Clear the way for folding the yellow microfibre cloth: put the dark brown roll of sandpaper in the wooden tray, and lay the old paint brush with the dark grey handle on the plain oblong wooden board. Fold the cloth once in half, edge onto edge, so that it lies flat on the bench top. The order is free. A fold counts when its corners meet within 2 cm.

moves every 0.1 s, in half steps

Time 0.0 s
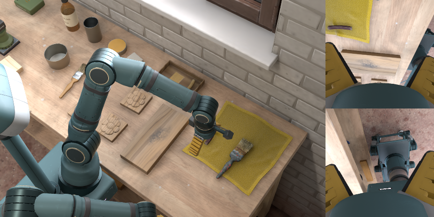C556 R462862368500600500439500421087e388773362 L509845447500600500439500421087e432769470

L500500500500500500483
L506508502500490500500
L513520505500476500500
L523534507500464500500
L531544510500452500500
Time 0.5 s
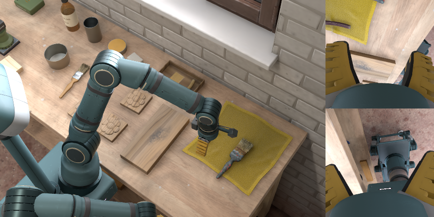C556 R462862368500600500439500421087e388773362 L513851448500600500456500410071e436770469

L534548511500446500500
L532548510500444500500
L532548512500444500500
L534550513501444498500
L534550511501446498500
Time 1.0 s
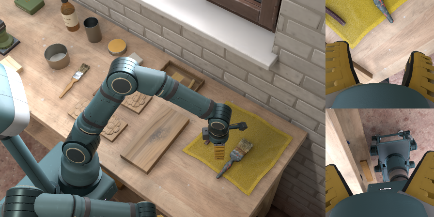C556 R462862368500600500439500421087e388773362 L522864451500600500508500400071e447775466

L532548510500446500500
L532548510500444500500
L532550510499444497500
L532548510499446497500
L532548512500446500500
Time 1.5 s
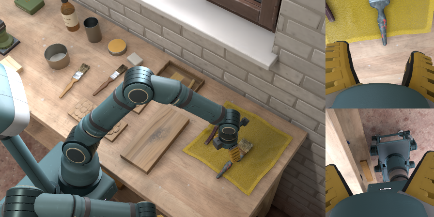C556 R462862368500600500439500421087e388773362 L531877454500600500557500418071e458783462

L528542511500452500500
L523532507500462500500
L514520503501476498500
L506508502
hold
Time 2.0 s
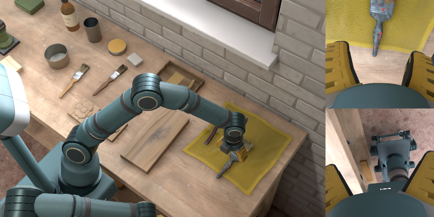C556 R462862368500600500439500421087e388773362 L535884455500600500575500434071e464788460

hold
L502504501500500500491
L507522509
L514544518
L523564528
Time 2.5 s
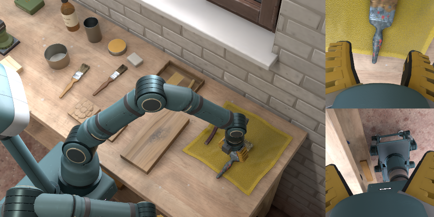C556 R462862368500600500439500421087e388773362 L537890458500600500575500434063e467791460

L526576532
L521570528
L516558519
L509542510
L504536506
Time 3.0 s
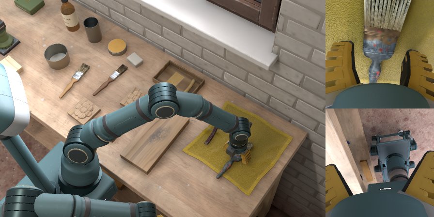C556 R462862368500600500439500421087e388773362 L542906464500600500575500434063e476803461

L503532503
L501528503
L500516500
hold
hold
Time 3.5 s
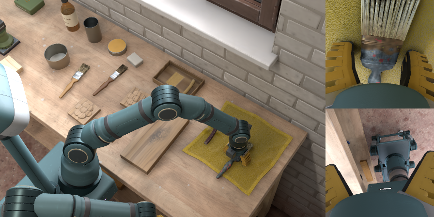C556 R462862368500600500439500421087e388773362 L542911464500600500575500434063e478807461

hold
L500496500
L500492500500500500490
L500492500500500500490
L500496500500500500474
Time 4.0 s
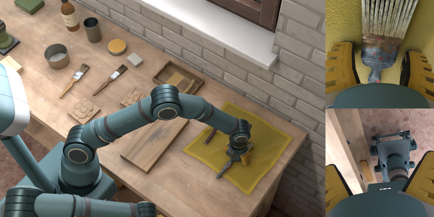C556 R462862368500600500439500421087e388773362 L542910464500600500575500434062e478806461

hold
hold
hold
L500496500
L500472500500500500493
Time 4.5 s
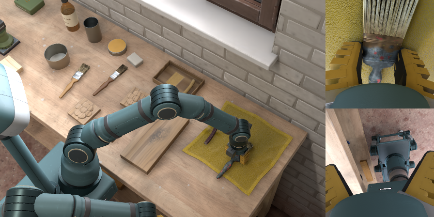C556 R462862368500600500439500421087e388773362 L542909464500600500575500434045e477806461

L500446500500500500504
L500436500
L498444499
L500466500
hold
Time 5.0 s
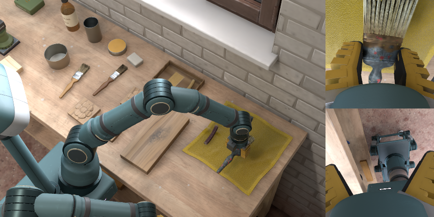C556 R462862368500600500439500421087e388773362 L542896464500600500575500434045e473798461

hold
hold
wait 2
L473488509
L443476519
L418468528
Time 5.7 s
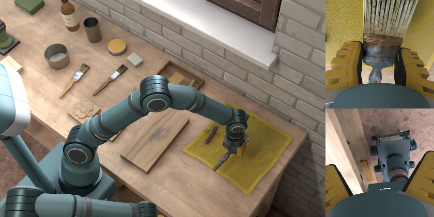C556 R462862368500600500439500421087e388773362 L536893466500600500575500434045e468793463

L405472534499498502500
L400480536
L395488539499496502500
L396494537500496500500
L396498537500496500500
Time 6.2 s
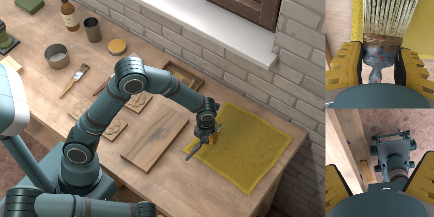C556 R462862368500600500439500421087e388773362 L509889476501600500577499436045e450779470

L393500538501496503500
L395500539501496503500
L395500539500494500500
L396500537500494500500
L397504537
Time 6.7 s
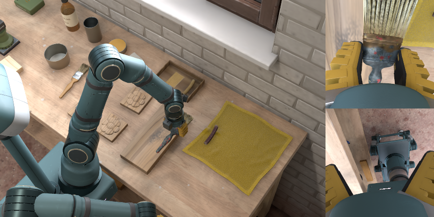C556 R462862368500600500439500421087e388773362 L480889486501600500580499440045e432770476

L403516535499496502500
L428542526
L460562514
L484560507
L497544503502500501524
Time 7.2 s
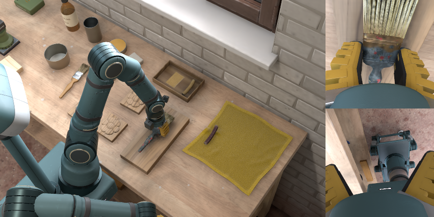C556 R462862368500600500439500421087e388773362 L463899492500600499581500441045e435772478

L498522499
L500506500
hold
hold
hold
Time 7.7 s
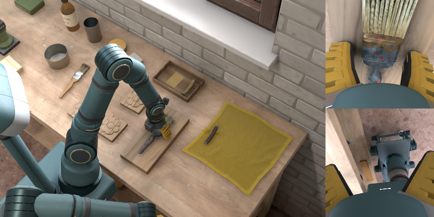C556 R462862368500600500439500421087e388773362 L463903492500600500581500441066e439774479

hold
L503470499
L508440497500498500476
L533430492
L563438486500498500500
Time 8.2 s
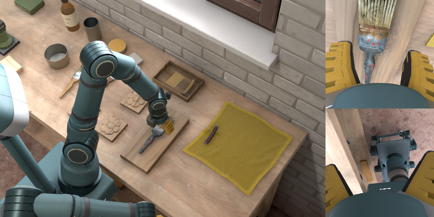C556 R462862368500600500439500421087e388773362 L468891491500600500581500442066e428770478

L590466479500498500500
L606488475500496500500
L608498476
L606498477498496499500e565528487
L608498476
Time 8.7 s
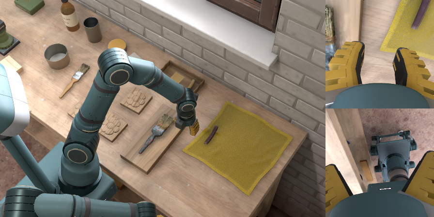C556 R462862368500600500439500421087e388773362 L496888485500600500583500445043e441774474

L606498477500496500500
L590498479
L564500484501498498500
L533500492
hold
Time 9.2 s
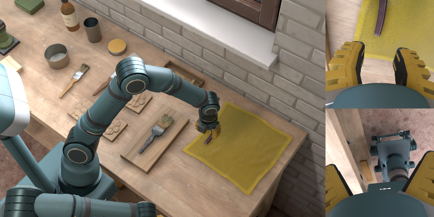C556 R462862368500600500439500421087e388773362 L514887480500600500584500446043e453781470

hold
hold
L500500500
hold
L504514506500500500480
L511538517
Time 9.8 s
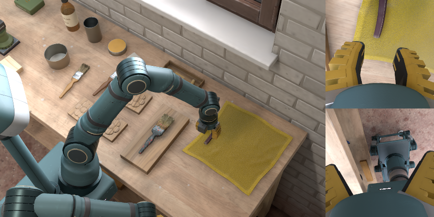C556 R462862368500600500439500421087e388773362 L514890481500600500584500446043e454781470

L514560525500498500500
L515570527
L512566524
L508550514
L502536505
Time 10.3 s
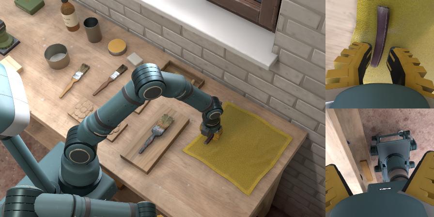C556 R462862368500600500439500421087e388773362 L517905487500600500585500447025e465792472

L501532503
L502526501
hold
hold
L497500501500498500497
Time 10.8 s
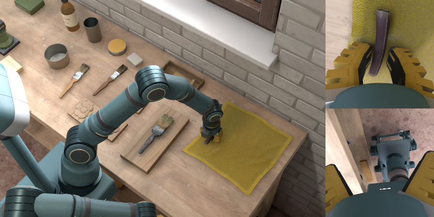C556 R462862368500600500439500421087e388773362 L518910487500600500585500447025e467795472

hold
L500500500500500500500
hold
hold
hold
L500500500500500500490
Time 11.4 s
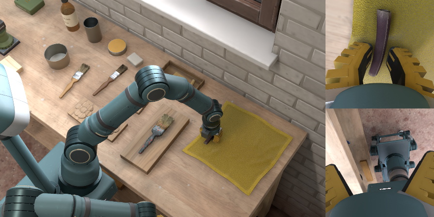C556 R462862368500600500439500421087e388773362 L518910487500600500585500447024e467795472

L500500500500500500490
L500500500500500500492
L500500500500500500492
L500500500500500500492
hold
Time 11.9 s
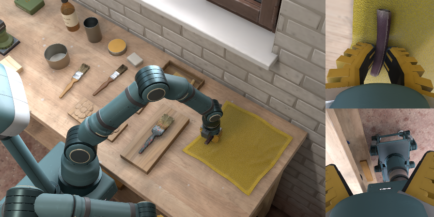C556 R462862368500600500439500421087e388773362 L518910487500600500585500447014e467795472

L500500500500500500497
hold
L500488500
L500462500
L500444500
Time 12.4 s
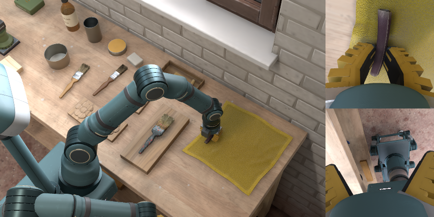C556 R462862368500600500439500421087e388773362 L518906487500600500585500447013e465792472

L500444500
L500460500
L500482500
hold
L500500500
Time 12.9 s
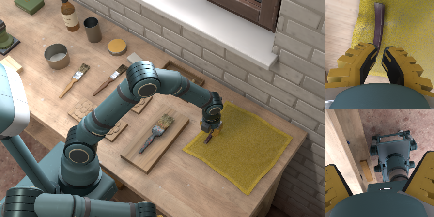C556 R462862368500600500439500421087e388773362 L518897487500600500585500447010e461788472

hold
hold
hold
L499516502500498500513
L497532503500496500500
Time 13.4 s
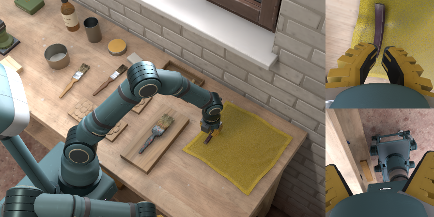C556 R462862368500600500439500421087e388773362 L517899487500600500585500448010e461788472

L496536505500496500500
L497532503
L499528502500498500500
L499526502
L500524500
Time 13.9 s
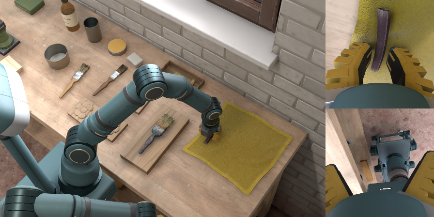C556 R462862368500600500439500421087e388773362 L517908488500600500587500450024e466793472

L500522500
L500514500
hold
hold
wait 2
L500502500500500500490
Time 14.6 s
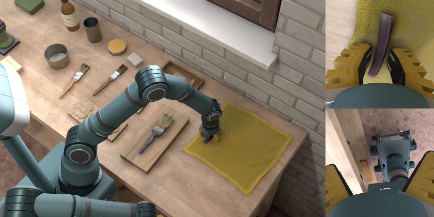C556 R462862368500600500439500421087e388773362 L517910488500600500587500450024e467795472

L500502500500500500490
L500502500500500500490
hold
L500500500500500500492
hold
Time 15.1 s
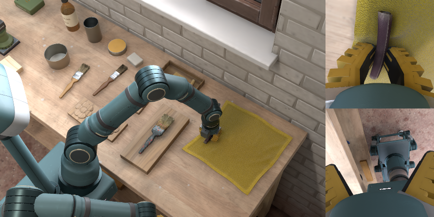C556 R462862368500600500439500421087e388773362 L517910488500600500587500450014e467795472

L500498500
L500476500
L500452500
L498444499500500500496
L500448500
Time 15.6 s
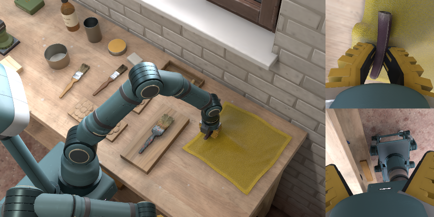C556 R462862368500600500439500421087e388773362 L517900488500600500587500450013e463790472

L502470501
L500490500
L500500500
hold
hold
L488494525
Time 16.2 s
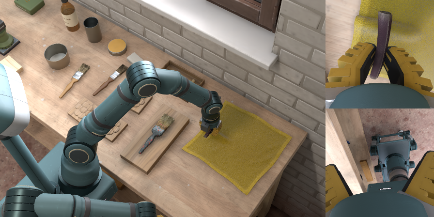C556 R462862368500600500439500421087e388773362 L517898488500600500586500450013e461788472

L475488554500502500500
L460484581500508500500
L453486593500516500500
L453490600500526500500
L453494598500534500500
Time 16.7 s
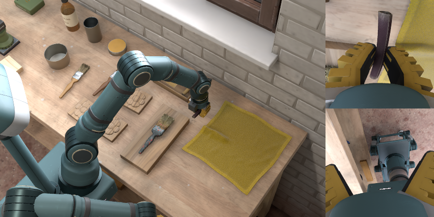C556 R462862368500600500439500421087e388773362 L505894512500600500578500437013e454786480

L453496600500540500500
L453498598500542500500
L453500600502546501500
L452500597502546501500
L453500598500546500500
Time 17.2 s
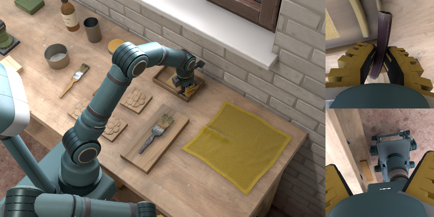C556 R462862368500600500439500421087e388773362 L492894539500600500546500411013e449788492

L453502598500544500500
L453510598500544500500
L457520588500542500500
L468546565500530500500
L486566531500514500500
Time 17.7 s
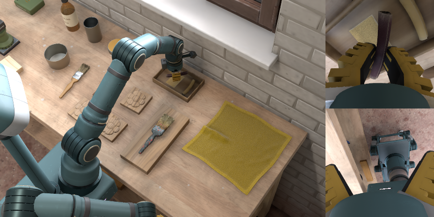C556 R462862368500600500439500421087e388773362 L482899560500600499515499401013e447797505

L496562509503506499500
L499542502503502499515
L498520499
L500506500
hold
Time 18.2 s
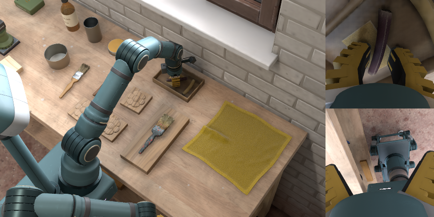C556 R462862368500600500439500421087e388773362 L481909561500600500512500401028e449802509

hold
hold
hold
hold
L501472498
L505442493500502500519
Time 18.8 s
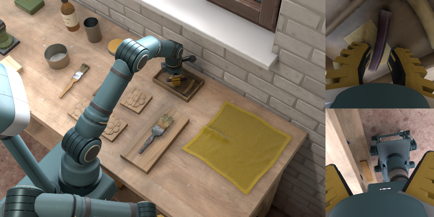C556 R462862368500600500439500421087e388773362 L482905561500600500512500401027e448801508

L524428477500512500500
L546436458500522500500
L567458444499530502500
L577480434499536502500
L581492431500538500500
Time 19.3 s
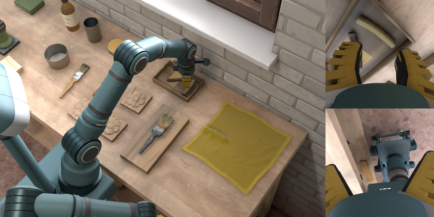C556 R462862368500600500439500421087e388773362 L497893547500600500487500401048e449794499

L581492429500540500500
L581492431500538500500
L584492428498538499500
L581494431500538500500
L576494433500536500500e527516487
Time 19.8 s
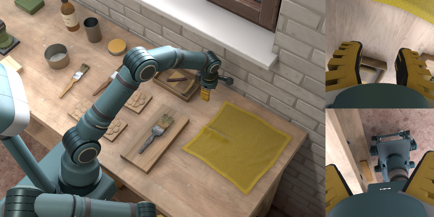C556 R462862368500600500439500421087e388773362 L519891528500600500452500412048e457796493

L563494443500530500500
L548496459500522500500
L528498477500512500500
hold
hold
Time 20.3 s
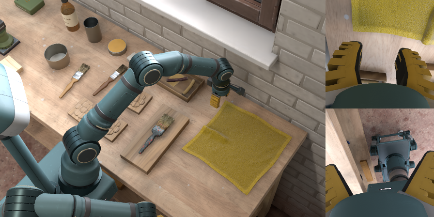C556 R462862368500600500439500421087e388773362 L528890520499600500440500420048e461799491

L497500501499500497500
hold
L500500500500500500500
hold
L501502503500500500490
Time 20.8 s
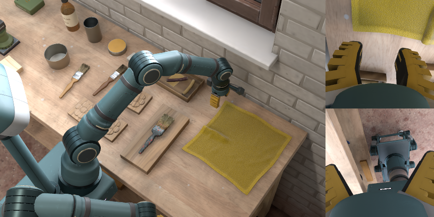C556 R462862368500600500439500421087e388773362 L528890520500600500440500420048e461799491

L513516511
L527534519500498500500
L540552529
L545562534500496500500
L535564526
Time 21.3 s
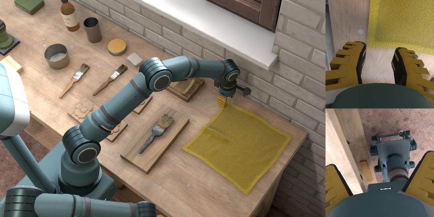C556 R462862368500600500439500421087e388773362 L537902527500600500442499419040e468812495

L518558515
L508544507
L502530501
L500514500
hold
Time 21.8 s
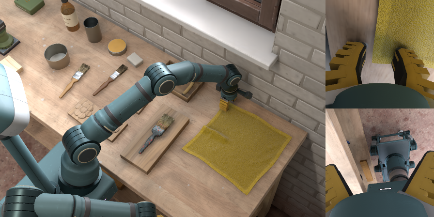C556 R462862368500600500439500421087e388773362 L538910528500600500442500418039e472821496

L500504500500500500490
hold
L500506500
hold
hold
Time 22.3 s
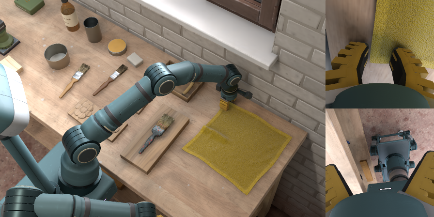C556 R462862368500600500439500421087e388773362 L538911528500600499442499418032e472821496

hold
L500504500502500501490
L499504497
L496506494501500498490
L494506493
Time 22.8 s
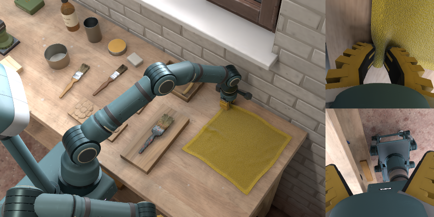C556 R462862368500600500439500421087e388773362 L538911527500600500442500418015e472820496

L494504493500500500492
L495504492500500500492
L493504491500500500495
L492504488500500500495
L492504488
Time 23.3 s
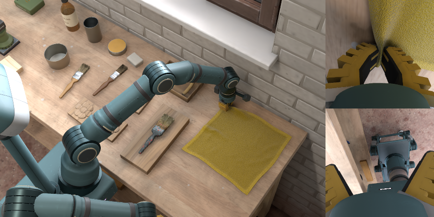C556 R462862368500600500439500421087e388773362 L536911525501600500442500418004e471818495

hold
L497506497
L499506497499500502490
hold
hold
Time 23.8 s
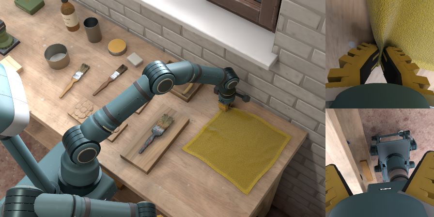C556 R462862368500600500439500421087e388773362 L536911525500600500442500418002e471817495

L499506497500500500500
hold
L497502497
L486484486
L476464473500502500500
L470446462
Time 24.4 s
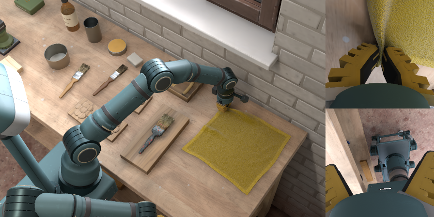C556 R462862368500600500439500421087e388773362 L533907522500600500442500419002e468811494

L463440458500502500500
L460444454
L455448450499502502500
L452456447499504502500
L450464442
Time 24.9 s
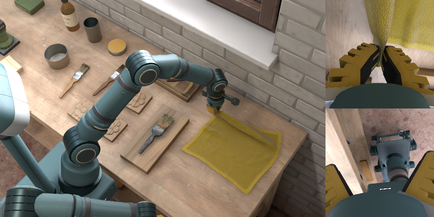C556 R462862368500600500439500421087e388773362 L522893509500600500440500420002e458792487

L448480441500502500500
L444494440500504500500
L446508440
L447520438499504502500
L448530441
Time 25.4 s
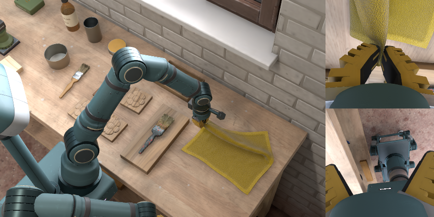C556 R462862368500600500439500421087e388773362 L507892492500600500437500422002e449782481

L449534444499502502500
L457534451500502500500
L463534458500504500500
L467538464
L473540470
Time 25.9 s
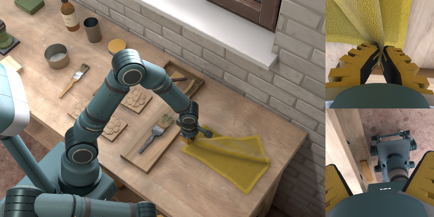C556 R462862368500600500439500421087e388773362 L495902479500600500436500424002e450781478

L481538478
L490534487500502500534
L495520496
L498506499
hold
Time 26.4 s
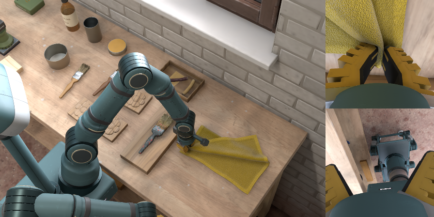C556 R462862368500600500439500421087e388773362 L492909476500600500435500424014e454784477

hold
hold
L501500498
L497500497
L494500493
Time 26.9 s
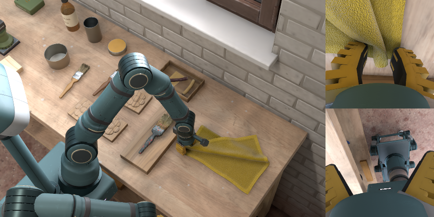C556 R462862368500600500439500421087e388773362 L492909476500600500435500424035e454784477

L492500488
L490500487
L492500493
hold
hold
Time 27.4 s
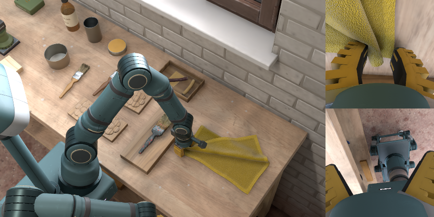C556 R462862368500600500439500421087e388773362 L490909474500600500435500424036e454783476

L500472500
L506442500500496500510
L530430505500488500500
L558438512500478500500
L583460517500470500500
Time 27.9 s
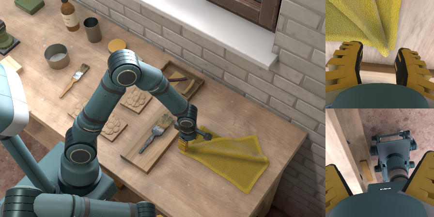C556 R462862368500600500439500421087e388773362 L497895475500600500442500419047e447778476

L600482519498464499500
L605494522498462499500
L603496521500462500500
L603494521500462500500e554550499
L603494521500462500500
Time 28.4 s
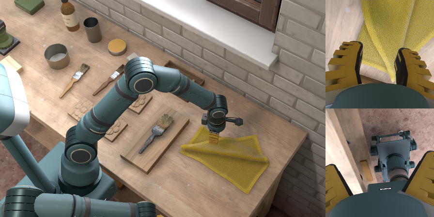C556 R462862368500600500439500421087e388773362 L525892480500600500474500403047e460789475

L603496523500462500500
L603494521501462498500
L603494521501462498500
L602494520501464498500
L583496517501470498500
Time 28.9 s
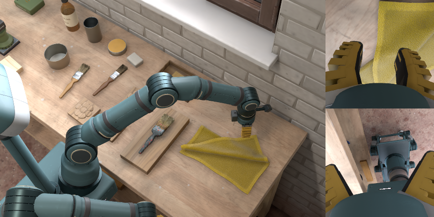C556 R462862368500600500439500421087e388773362 L552890486499600499509500400047e476808473

L563496514501476498500
L535498509
L511500504501496498500
hold
hold
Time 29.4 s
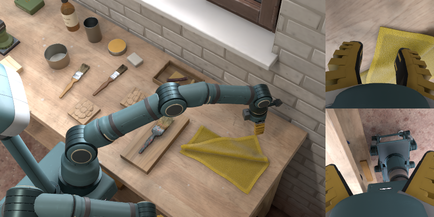C556 R462862368500600500439500421087e388773362 L561890488500600500520500402047e481818472

L498528495500502500491
L495560490500504500500
L494582489500504500500
L495582492
L496564494500502500500
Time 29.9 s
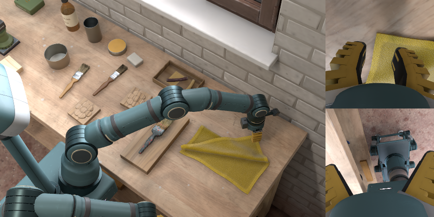C556 R462862368500600500439500421087e388773362 L560905486500600500518500402040e483823471

L499542497
L501520498
L500506500
hold
L500504500502500501490
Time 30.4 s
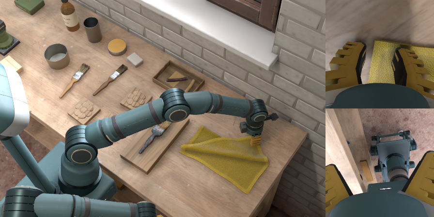C556 R462862368500600500439500421087e388773362 L560910486500600500518499402040e484826471

hold
hold
hold
L499504502500500500490
L501504498
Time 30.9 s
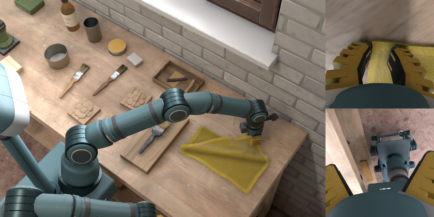C556 R462862368500600500439500421087e388773362 L560910485500600500517500402024e484826471

L502504494500500500490
L502504490
L502504490502500501492
L502502490502500501492
L501504492500500500495
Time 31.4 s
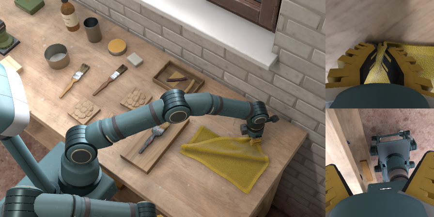C556 R462862368500600500439500421087e388773362 L560911483500600500517500402008e485826470

L502504488
L503504486
L502504488
hold
L499504497499500502490
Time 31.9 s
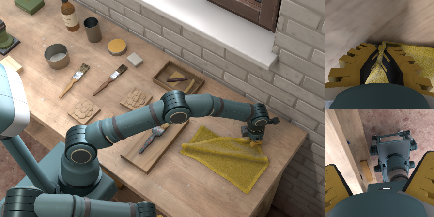C556 R462862368500600500439500421087e388773362 L561911481501600500517500402005e485826469

hold
hold
hold
L496480483502508501500
L493454467502516501500
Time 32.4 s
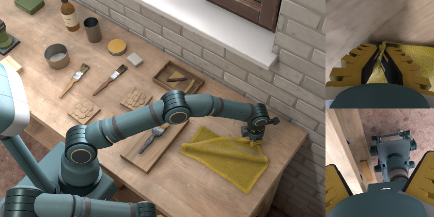C556 R462862368500600500439500421087e388773362 L560910481500600500517500401002e484825469

L492434454500524500500
L488432448500528500500
L487434439500532500500
L486446432500536500500
L483462423500540500500
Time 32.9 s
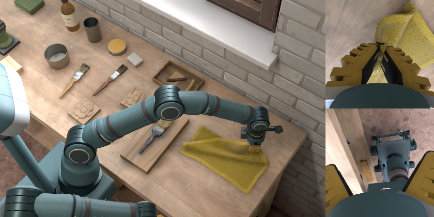C556 R462862368500600500439500421087e388773362 L557892465501600500488500401002e479810463

L483482418499544502500
L483510416499544502500
L484530421500542500500
L485540428500538500500
L487544435500534500500
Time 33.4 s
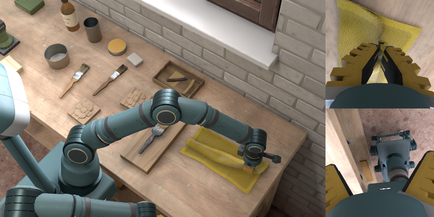C556 R462862368500600500439500421087e388773362 L553896443500600500450500413002e479807456

L489548446500528500500
L491548458500522500500
L494546472500514500500
L497536486500508500500
L498520495500504500500
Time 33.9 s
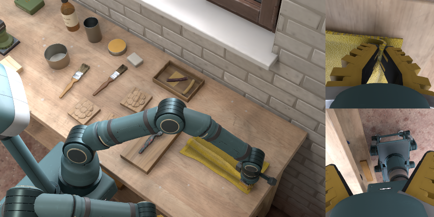C556 R462862368500600500439500421087e388773362 L550908433500600500436500423002e482813452

hold
L500502500
hold
hold
hold
L500500500500500500534
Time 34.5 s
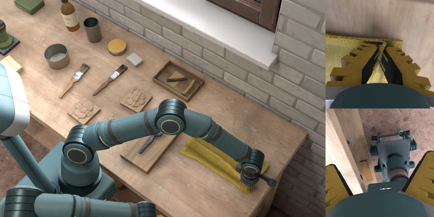C556 R462862368500600500439500421087e388773362 L550909433500600500435500424002e482813451

hold
L500500500
hold
hold
hold
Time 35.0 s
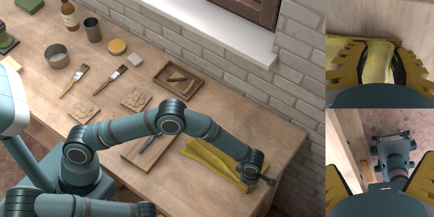C556 R462862368500600500439500421087e388773362 L550908433500600500435500424035e482813451

L499500497
L496500494
L491500490
L488500487
L483500483
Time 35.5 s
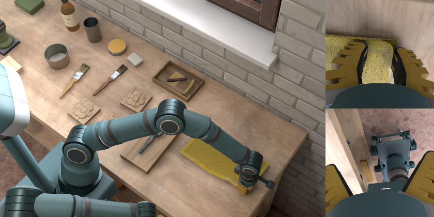C556 R462862368500600500439500421087e388773362 L549908431500600500435500424036e482812451

L478500474
L477486472
L478466474
L474448490
L460434510
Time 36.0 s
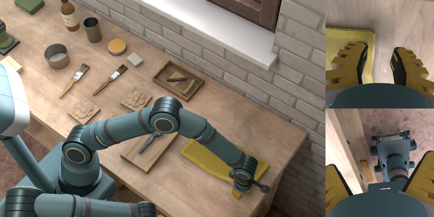C556 R462862368500600500439500421087e388773362 L542902425500600500435500424035e477804449

L443432531500500500540
L427444545500500500540
L422454551499500502540
L421460553499500502540
L421460555499500502540
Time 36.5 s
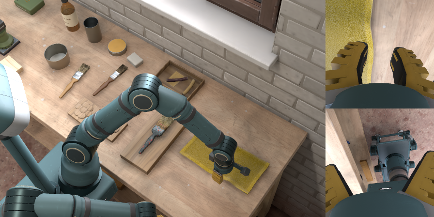C556 R462862368500600500439500421087e388773362 L523887436501600500435500424035e461785459

L419460554501500503540
L420460552502500501540
L421460555500500500540
L421458555499500502534
L421458555
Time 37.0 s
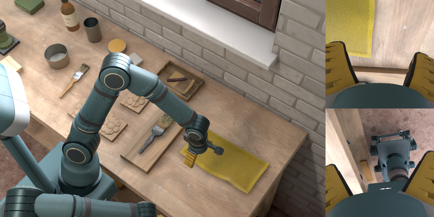C556 R462862368500600500439500421087e388773362 L501876451501600500435500424076e439772470

L421460553
L419460554
L427462549
L442470538
L465482525
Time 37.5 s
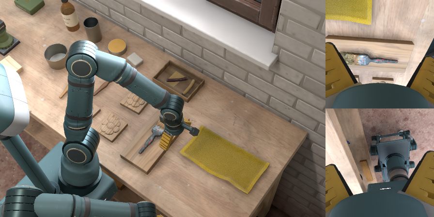C556 R462862368500600500439500421087e388773362 L483866463500600499435500424087e415766476

hold
L499498502
hold
L500500500
hold
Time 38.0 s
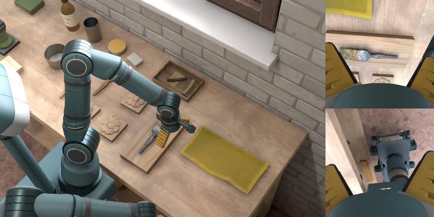C556 R462862368500600500439500421087e388773362 L480865465500600500435500424087e413765477

hold
hold
hold
hold
hold
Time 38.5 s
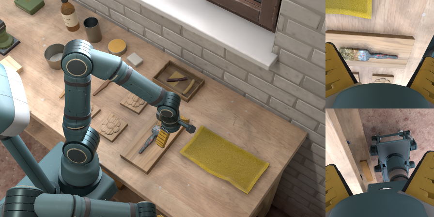C556 R462862368500600500439500421087e388773362 L480865465500600500435500424087e413765477

done
